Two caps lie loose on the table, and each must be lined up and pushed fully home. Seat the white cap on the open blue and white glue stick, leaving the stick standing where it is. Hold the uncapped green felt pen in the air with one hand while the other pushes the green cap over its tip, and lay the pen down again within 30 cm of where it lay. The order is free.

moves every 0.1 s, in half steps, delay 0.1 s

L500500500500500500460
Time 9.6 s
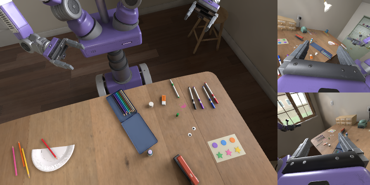C562 R427618353594507466465513407094e366545402 L555615391446507416418475551094e539556458

L497504495502498500460
L491512491502498498460
L479528478507494495466
L469544465511490494500
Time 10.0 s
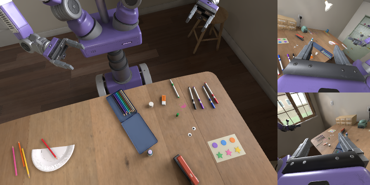C562 R427618353594507466465513407094e366545402 L553618388448510415416475548055e539555458

L463552455513488492500
L459558453514486490500
L459560453514484490500
L459560453516486490500
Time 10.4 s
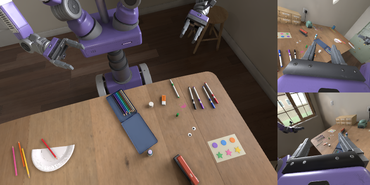C562 R427618353594507466465513407094e366545402 L545630378458521412410476537050e538554455

L457560453516486490500
L457560453516486490500
L459562453515484492500
L459560453513484492500
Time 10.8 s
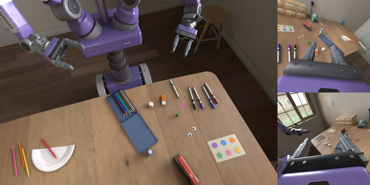C562 R427618353594507466465513407094e366545402 L536643368469533411406478525050e540556450

L459560455514486490500
L459558453516486490500
L459560453516484490500
L457560454516484490500
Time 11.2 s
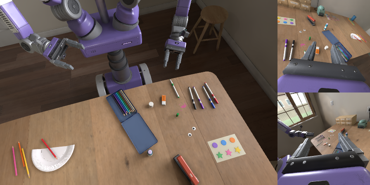C562 R427618353594507466465513407094e366545402 L527656357481544412402483512050e544562440

L459560455516486490500
L461560455516486490500
L461558455516484490500
L460558457515484492500
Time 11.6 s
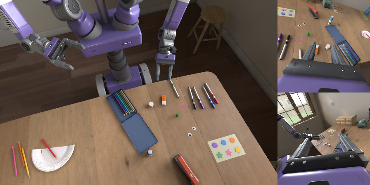C562 R427618353594507466465513407094e366545402 L518669347493555417401488501050e542569422

L465552464513486492500e436514396
L476540474509490493500e398492392
L481526479507492495500e368480400
L483522481507492497500e349484409
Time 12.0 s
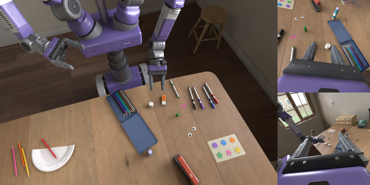C562 R427618353594507466465513407094e366545402 L512679341502562421401493492050e523569400

L485522481507492497500e329500416
L483526479507492495500e299522425
L480528476507492495500e275552441
L478528474507492495500e272576467
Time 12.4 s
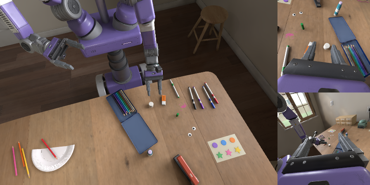C562 R427618353594507466465513407094e366545402 L508684337507566425401496487050e482574383

L480524476507492495500e309588493
L485522481505492495500e361576508
L490516486503494496500e415556511
L495508493e461528506
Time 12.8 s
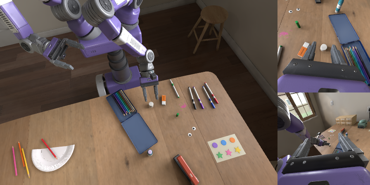C562 R427618353594507466465513407094e366545403 L505688333512568427401500483050e455587382

L498504500502498500500
hold
hold
hold
L500506498
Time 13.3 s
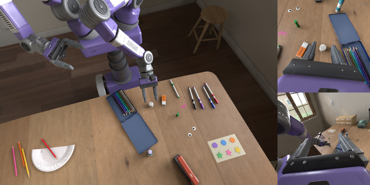C562 R427618353594507466465513407094e366545402 L504689332513568428402500482050e450590383

L501512494e494520497
L502524490e482542497
L502530486e467562501
L502534486e456576507
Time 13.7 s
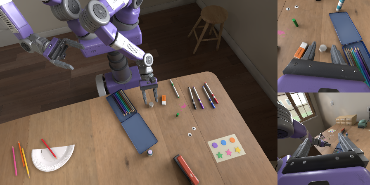C562 R427618353594507466465513407094e366545402 L504693330513568428402500482050e447598383

L502532488e449588516
L501522494e456584519
L500512498e469564519
L500506500e480532513
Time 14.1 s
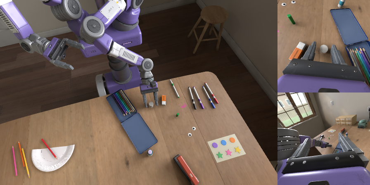C562 R427618353594507466465513407094e366545402 L505698329513568428402500482050e438615386

hold
hold
L500500500500500500460
L500500500500500500460
L500500500500500500460
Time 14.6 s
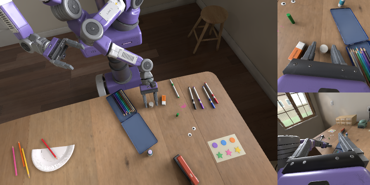C562 R427618353594507466465513407094e366545402 L505699328513568428402500482050e437616387

hold
L500500500500500500463
hold
hold
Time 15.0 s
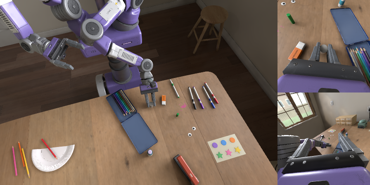C562 R427618353594507466465513407094e366545402 L505699328513568428402500482025e437616387

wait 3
L500482498
L499462494
L498442475500502500500e498454502
L497430455
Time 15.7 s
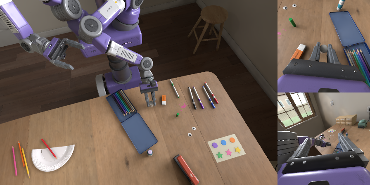C562 R427618353594507466465513407094e366545402 L505691326513568428402500483025e437610387

L493428440500504500500
L494434434500504500500
L496446426500504500500e523458494
L493462420500504500500e528478488
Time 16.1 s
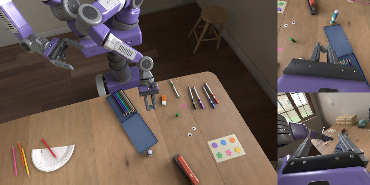C562 R427618353594507466465513407094e366545402 L504679314511568428401500485025e440600386

L492480412e535494481
L491492405500502500500e544500477
L491500403500504500500e551510474
L493502404e555520472
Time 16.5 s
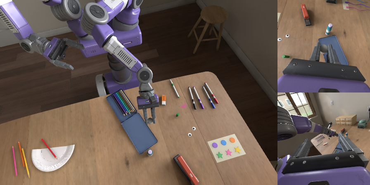C562 R427618353594507466465513407094e366545402 L502675292509569428401500488025e451598381

L492504412500504500500
L492506424
L495502444498502500500
L497502467
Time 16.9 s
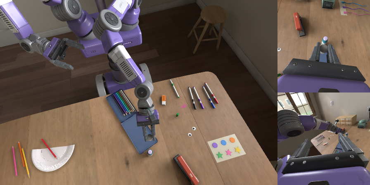C562 R427618353594507466465513407094e366545403 L501675276508568427401501490025e462602376

L496502485
hold
hold
hold
hold
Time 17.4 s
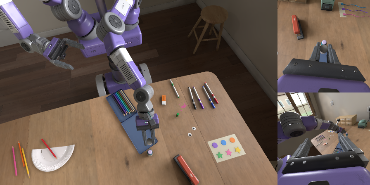C562 R427618353594507466465513407094e366545402 L501675274508568427401500490025e464604376

hold
L500502500
hold
L500502500
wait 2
L500500488494500501500
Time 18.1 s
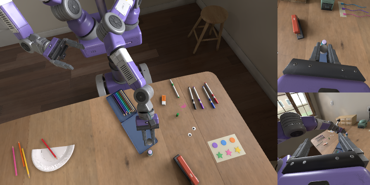C562 R427618353594507466465513407094e366545402 L501676274508568427401500490025e464604376

L500500476486500500500
L500502464480502499500
L501504458476500498500
L501508468482500499500
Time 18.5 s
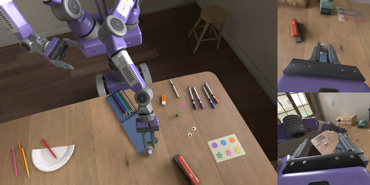C562 R427618353594507466465513407094e366545402 L501676268507560420400500490025e466610375

L499512484
L501512494496500499500
L500512498
L500512500
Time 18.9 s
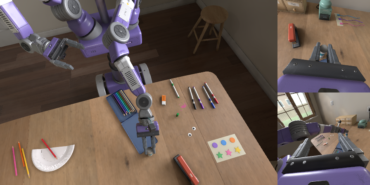C562 R427618353594507466465513407094e366545402 L501679265508555417400500490025e467615375

L500510502
L500508502
L498504500
L499504496
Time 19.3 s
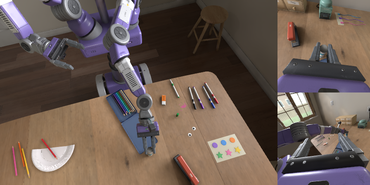C562 R427618353594507466465513407094e366545402 L501680265508554416400500490025e467616375

L499506494502500500500
L501508496512500502500e523500494
L500508498520500501500e531492495
L500508498522500502500e531502497
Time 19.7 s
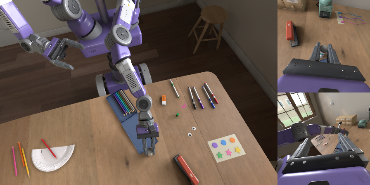C562 R427618353594507466465513407094e366545402 L501682264508557418400499490025e470616374

L502508498520500501500
L502510502514500500500
L502508502
hold
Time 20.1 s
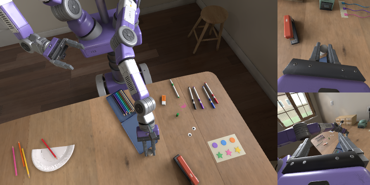C562 R427618353594507466465513407094e366545403 L501683264507568427400500490025e475618374

L500504500
hold
hold
L500508502
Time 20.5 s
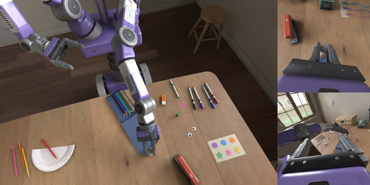C562 R427618353594507466465513407094e366545403 L501683263507568427400500490025e475619374

L500512500
L500516502
L502522502
L500524502
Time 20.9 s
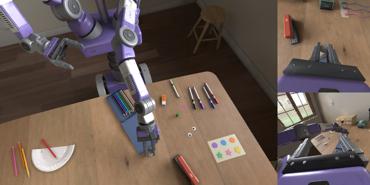C562 R427618353594507466465513407094e366545403 L501684264507568427400500490025e476619374

L500528500
hold
hold
L500522502
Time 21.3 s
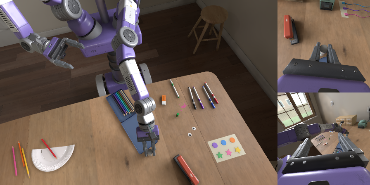C562 R427618354594507466465513407094e366545403 L501684263507567426400500490025e476620374

L500516502
L500510502
L500506502
L500504502
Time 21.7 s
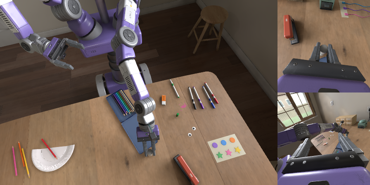C562 R427618353594507466465513407094e366545403 L501684263507568427400500490025e476619374

hold
hold
L500504502502500502525
hold
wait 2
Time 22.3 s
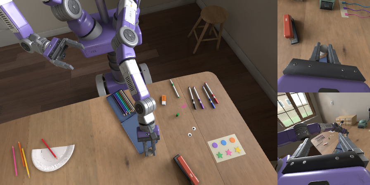C562 R427618353594507466465513407094e366545403 L501684263507568427400499490025e476619374

hold
hold
hold
hold
L500500500
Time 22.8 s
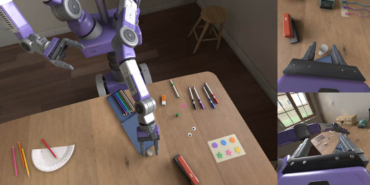C562 R427618353594507466465513407094e366545403 L501684264506568427400499490050e476619374

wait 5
L500498500
hold
hold
hold
L500492500
L500480500
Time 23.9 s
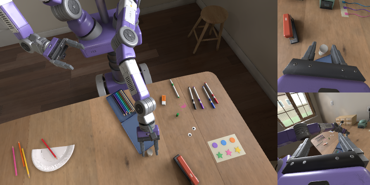C562 R427618353594507466465513407094e366545403 L501683264506568427400499490050e476618374

L502466502
L503458505
L501470504e494468501
Le508476501
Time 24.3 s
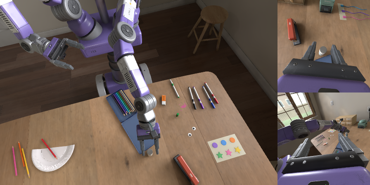C562 R427618353594507466465513407094e366545402 L501676264506568427400499490050e474611374

Le521480497
L502502500e520482501
Le518486499
Le518488501
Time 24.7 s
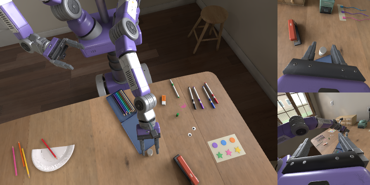C562 R427618353594507466465513407094e366545402 L501676264506568427400499490050e478608373

R502500500500500500460 L502498500500500498484e520484501
R511506498500500502460 L509494518500498500500e524458502
R521512493501502504460 L520490540502496500500e533428509
R543524485503504507500 L527494561504496501500e556414517
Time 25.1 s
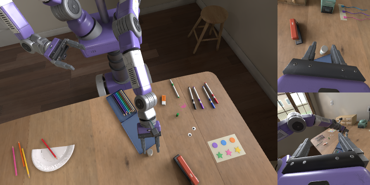C562 R429619352593508466465513407083e366545401 L503675268508569428401500489035e483598375

R564538478504504511460 L531506574504496501500
R577546472506504513468 L532512578506496501500
R584550469506506515500 L530508578
R586550469506508515500 L530508578504496503500
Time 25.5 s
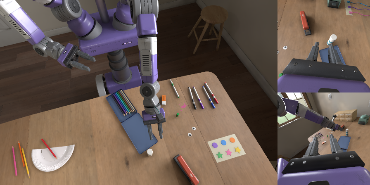C562 R445628347591518463461513409036e371549390 L509676285510571430401500486034e505585382

R586550469506506515500 L534508578504496503500
R586552469505506517500 L534510578506496501500
R586552469505506517500 L534510578504496501500
R586550471506508515500 L534512578504494501500
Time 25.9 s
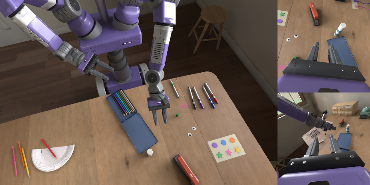C562 R464639340587529460456512411036e383555378 L516677301511572432401500483034e521580391

R586550469506508515500 L536512579504494503500
R584550469506506515500 L532510576504496503500
R584550469505506517500 L534510578506496501500
R584550469505508517500 L532510578506496501500
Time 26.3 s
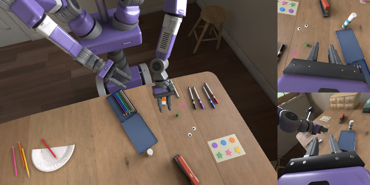C562 R482650334581540458451510414036e400561370 L523679318513574434402499480034e531577401

R586550469506508515500 L534510578504496501500
R586550469506506515500 L534508576504496501500
R584550469506506515500e612528512 L532508576504496501500
R582550469506508515500e625526528 L532508576504494501500
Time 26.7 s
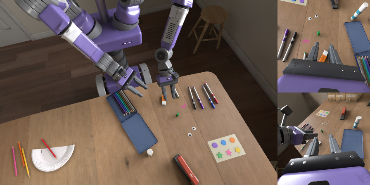C562 R501661328574551457446508416036e421567369 L530681335515576437403500477034e539574411

R586548469506508515500e626532537 L534510576504494501500
R586548467506506515500e617542539 L531516572504496501500
R584548467504506515500e607554540 L526526565504496501500
R582550469504508515500e593566537 L524534554504496501500
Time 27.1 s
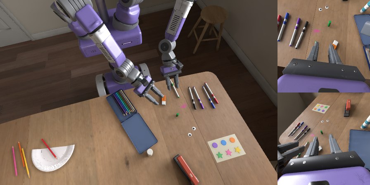C562 R519672322566561456442505419036e445577376 L536684351517578440404500473034e545574420

R580550470506508515500e576576529 L519538546504496501500
R573552473506506515500e558584516 L513534534
R563554476504506515500 L509522522502498500500
R546546481502506512500 L505512509
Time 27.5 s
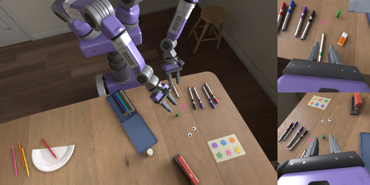C562 R535683317557569456438502422036e457594379 L539691358518579441404500471034e549579423

R528532488503504509500 L502504502
R513514492
hold
hold
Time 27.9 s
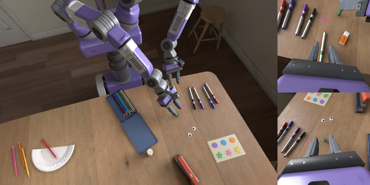C562 R539688315554572456436500423036e458602378 L540692359518579442404500471034e549579423

R500506498 L500504498
R505514497 L503512494
R507526493 L504522490
R510532489 L506528487
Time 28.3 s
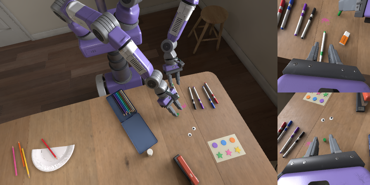C562 R540690314554572456436500423036e459606378 L540694358518579442404500471034e550582422

R509538491e495554491 L504528488
R508536491e495554495 L503526492
R505528495e494540499 L503518496
R502516498e498522500 L502512498
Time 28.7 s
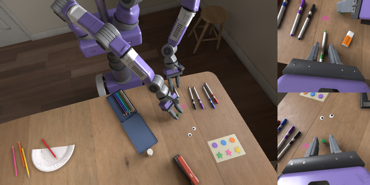C562 R541698313554572456436500423036e458617376 L541699356518579442404500471034e551587420

Re502508500
R500502500
hold
R500500500500500500464 L500500500500500500466
hold
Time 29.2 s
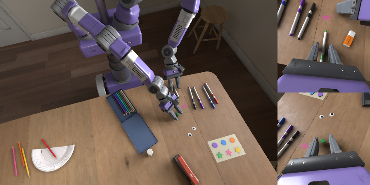C562 R541699313554572456436500423036e458618377 L541700356518579442404500471034e551588420

hold
hold
hold
hold
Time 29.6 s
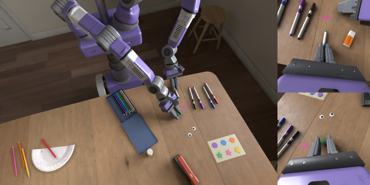C562 R541699313554572456436500423011e458618377 L541700356518579442404500471008e551588420

hold
hold
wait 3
Re491502492
hold
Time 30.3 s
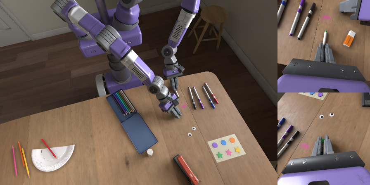C562 R541699313554572456436500423011e457618376 L541700356518579442404500471008e551588420

Re489504490
Re490508488
R500500500e488508488
Re486508488
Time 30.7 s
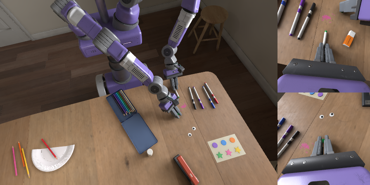C562 R541699313554572456436500423011e455620374 L541700356518579442404500471008e551588420

Re484510487
Re484512487
Re484516487
Re484520487
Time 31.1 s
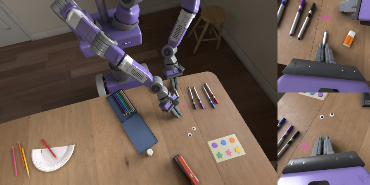C562 R541699313554572456436500423011e452622371 L541700356518579442404500471008e551588420

Re482520489
Re481520491
R500494500e485510492 L498494500
R500474500498500500500e484488487 L498478500
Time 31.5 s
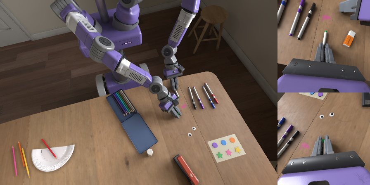C562 R541698313554572456436500423011e448626369 L541700356518579442404500471008e551587420

R495450505492498497500e468460473 L501458496503498505500
R482432511483496493500e450436459 L502440490508494511500
R470424520477494490500e436430455 L499430484514490516500
R463420526474492488500 L496426473517488521500
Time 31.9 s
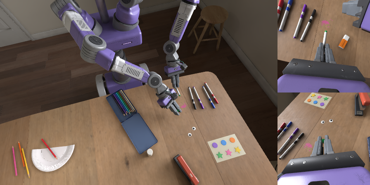C562 R538685315558564450438494422011e439614361 L541688354514583447406495467008e544574420

R461420530470490487500 L494428465517486523500
R463436530472492487500 L491438458515488521500
R467450527478494488500 L491450454511490518500
R469456527477494490500 L491460454512490516500e402476440
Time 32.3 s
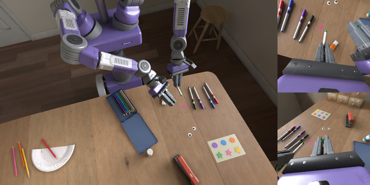C562 R530671322566548442442484420011e424609355 L539675345505590456411484458008e524559410

R464450535473492490500 L489464458513488518500e414492443
R458440544470492487500 L484464459517486521500e425504449
R459434552468492485500 L478466460517486523500
R464432557468490485500 L477472464519486523500
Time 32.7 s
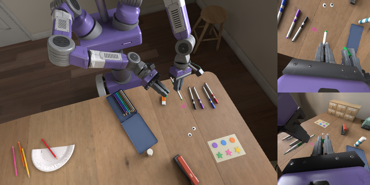C562 R521658331573528438444473421011e413607352 L536667336494594467419476447008e508560400

R469428564468490487500 L479476466518486525500
R475428565468492487500 L477476468518486525500
R485438556472494487500 L478476470517486523500
R496452540477494490500 L480478472515488521500e490532472
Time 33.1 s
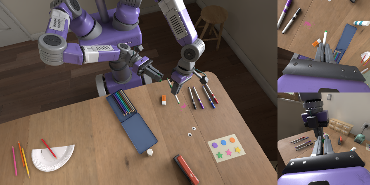C562 R515643344579507439446461425011e409604352 L531661329480595478430470436008e505566393

R512476512487496496500 L487486482510492516500e484530473
R522496489494498499500 L490492486507496509500e481522479
R521506483 L495496493e488512488
R512506488
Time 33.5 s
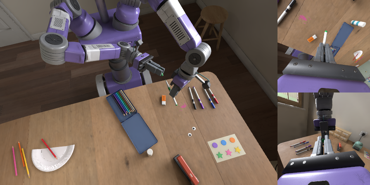C562 R518640344580501441446458427011e410604352 L529659326473595482435469431008e502570389

R505504495500500500500
R502500498
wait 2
R500502498
R502504498
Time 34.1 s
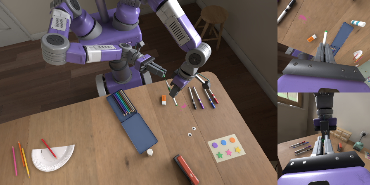C562 R519641343580501441446458427011e411605352 L529659326473595482435469431008e502570388

R505508497498500500500
R505510495
R506512491
R508514487
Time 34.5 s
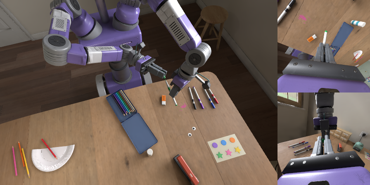C562 R520642342580500441446457427011e412606352 L529659326473595482435469431008e502570388

R508514485
R508516485
R509516483
R511516484
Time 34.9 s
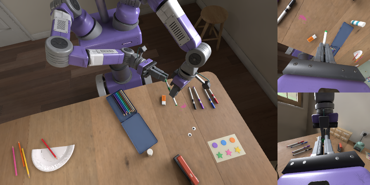C562 R522646339580500441446457427011e413609352 L529659326473595482435469431008e502570388

R511516484
R509516483
R507516483 L496500501500500502500
R505514483 L493496503
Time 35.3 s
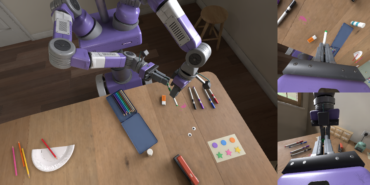C562 R524648337581499441447457427011e415611352 L530660325475595481435469431008e502571388

R504512487
hold
hold
R502510486
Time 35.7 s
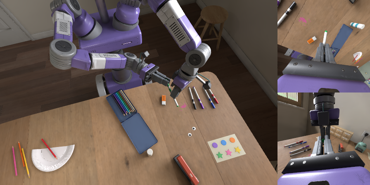C562 R524649336581499441447457427011e415612352 L530660325475595480435468431008e502571388

R502508488
R499504492
R497500495
R496498499
R495496503
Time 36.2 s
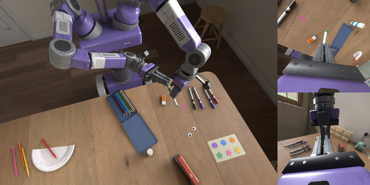C562 R524648337581500441447457427011e414611352 L529659325474595481435468431008e502570388

R495494503
R497494504
hold
hold
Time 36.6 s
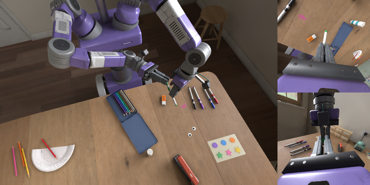C562 R523647337580501440446457427011e414610352 L529659326473595482435468431008e502570388

R500500502500500498525
hold
R498500502500500500500
R498498502
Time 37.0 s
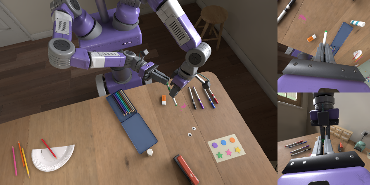C562 R523647337580500440446457427018e414610352 L529659326473595482435468431008e502570388

hold
hold
hold
hold
R490498511
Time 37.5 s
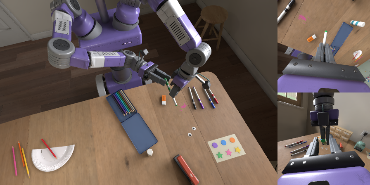C562 R523647337580500440446457427036e414610352 L529659326473595482435468431008e502570388

R476496520
R459492530502500500500
R444488531506502503500 L500500502
R436486520515504507500 L503506507499502496500
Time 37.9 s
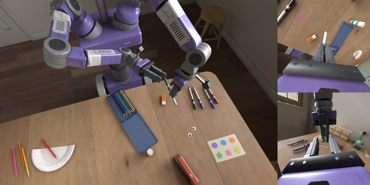C562 R515645343580502440446458427036e408608351 L529659326473594482435468431008e502570388

R435484502523506510500 L506512511493504491500
R438486492525506510500 L511524522488508484500
R447488489523504510500 L515534531485512479500
R461492492517502509500 L518538537482516475500
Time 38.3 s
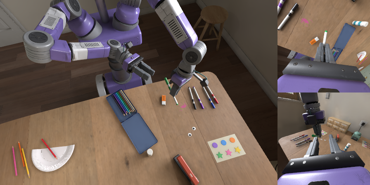C562 R502643342577518439446467422036e395597352 L531664330482595476428470437008e501566391

R476494496511502506500 L520540540480516472500
R490498498 L520540540480516472500
L520540538482514475500
L517530531487512480500
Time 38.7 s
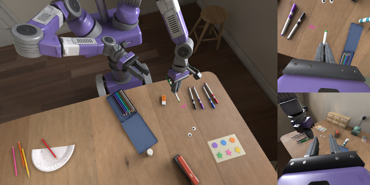C562 R498642342576523439446470421036e392594353 L535673339497593463416478450008e507561398

L513520522490508484500
L508516515492508489500
L505520517492508489500
R500500500 L507520519494506489500
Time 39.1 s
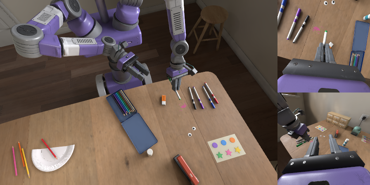C562 R498642342576523439446470421036e392594353 L537677343504590458411484457008e521561406

L509516520494506489500
L510514516492508489500
L510512514490508488500
L508514513489508490500
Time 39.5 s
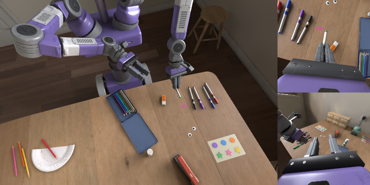C562 R498642342576523439446470421036e392594353 L539681347510587453408490462008e538567417

L509522520488508486500
L512534526485512481500
L512544524484510483500
L508552515490508488500
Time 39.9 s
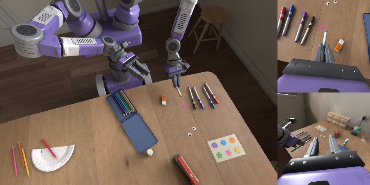C562 R498642342576523439446470421036e392594353 L542687352517581443405498469008e550579425

L501556506495504493500
L502556502
L500544502
L500528502
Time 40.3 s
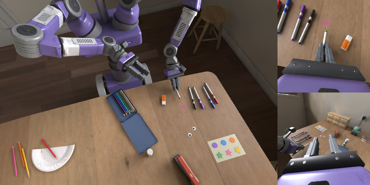C562 R498642342576523439446470421036e392594353 L542698353518579441404500471008e554589425

L500512500
L500504500
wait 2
L500502500500500500524
hold
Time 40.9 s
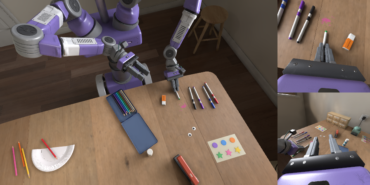C562 R498642342576523439446470421036e392594353 L542700353518579441404500471008e555593425

hold
hold
L500500500
hold
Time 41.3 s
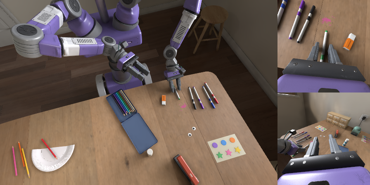C562 R499642342576523439446470421036e392594353 L542700353518579441404500471032e555593425

L500496500
L500484502
L497466508
L493442519
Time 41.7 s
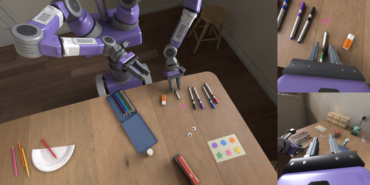C562 R499642342576523439446470421036e392594353 L542697354518579441404500471032e554590426

L491426531
L489422541
L489428541
L491448529
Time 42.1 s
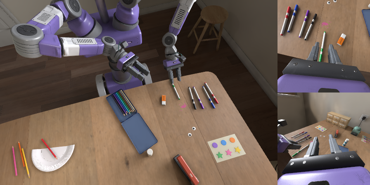C562 R498642342576523439446470421036e392594353 L539680362518579441404500471032e550573434

L495470515
L499488506
hold
L500500500
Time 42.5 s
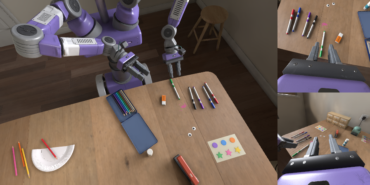C562 R498642342576523439446470421036e392594353 L539676364518579441404500471032e547569436

hold
hold
L500500500
hold
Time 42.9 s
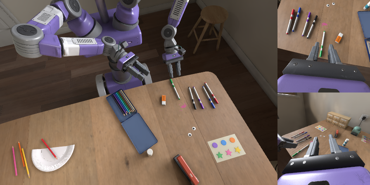C562 R498642342576523439446470421036e392594353 L539676364518579441404500471032e547569436

hold
hold
hold
hold
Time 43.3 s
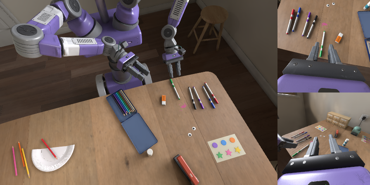C562 R498642342576523439446470421036e392594353 L539676364518579441404500471032e547569436

done
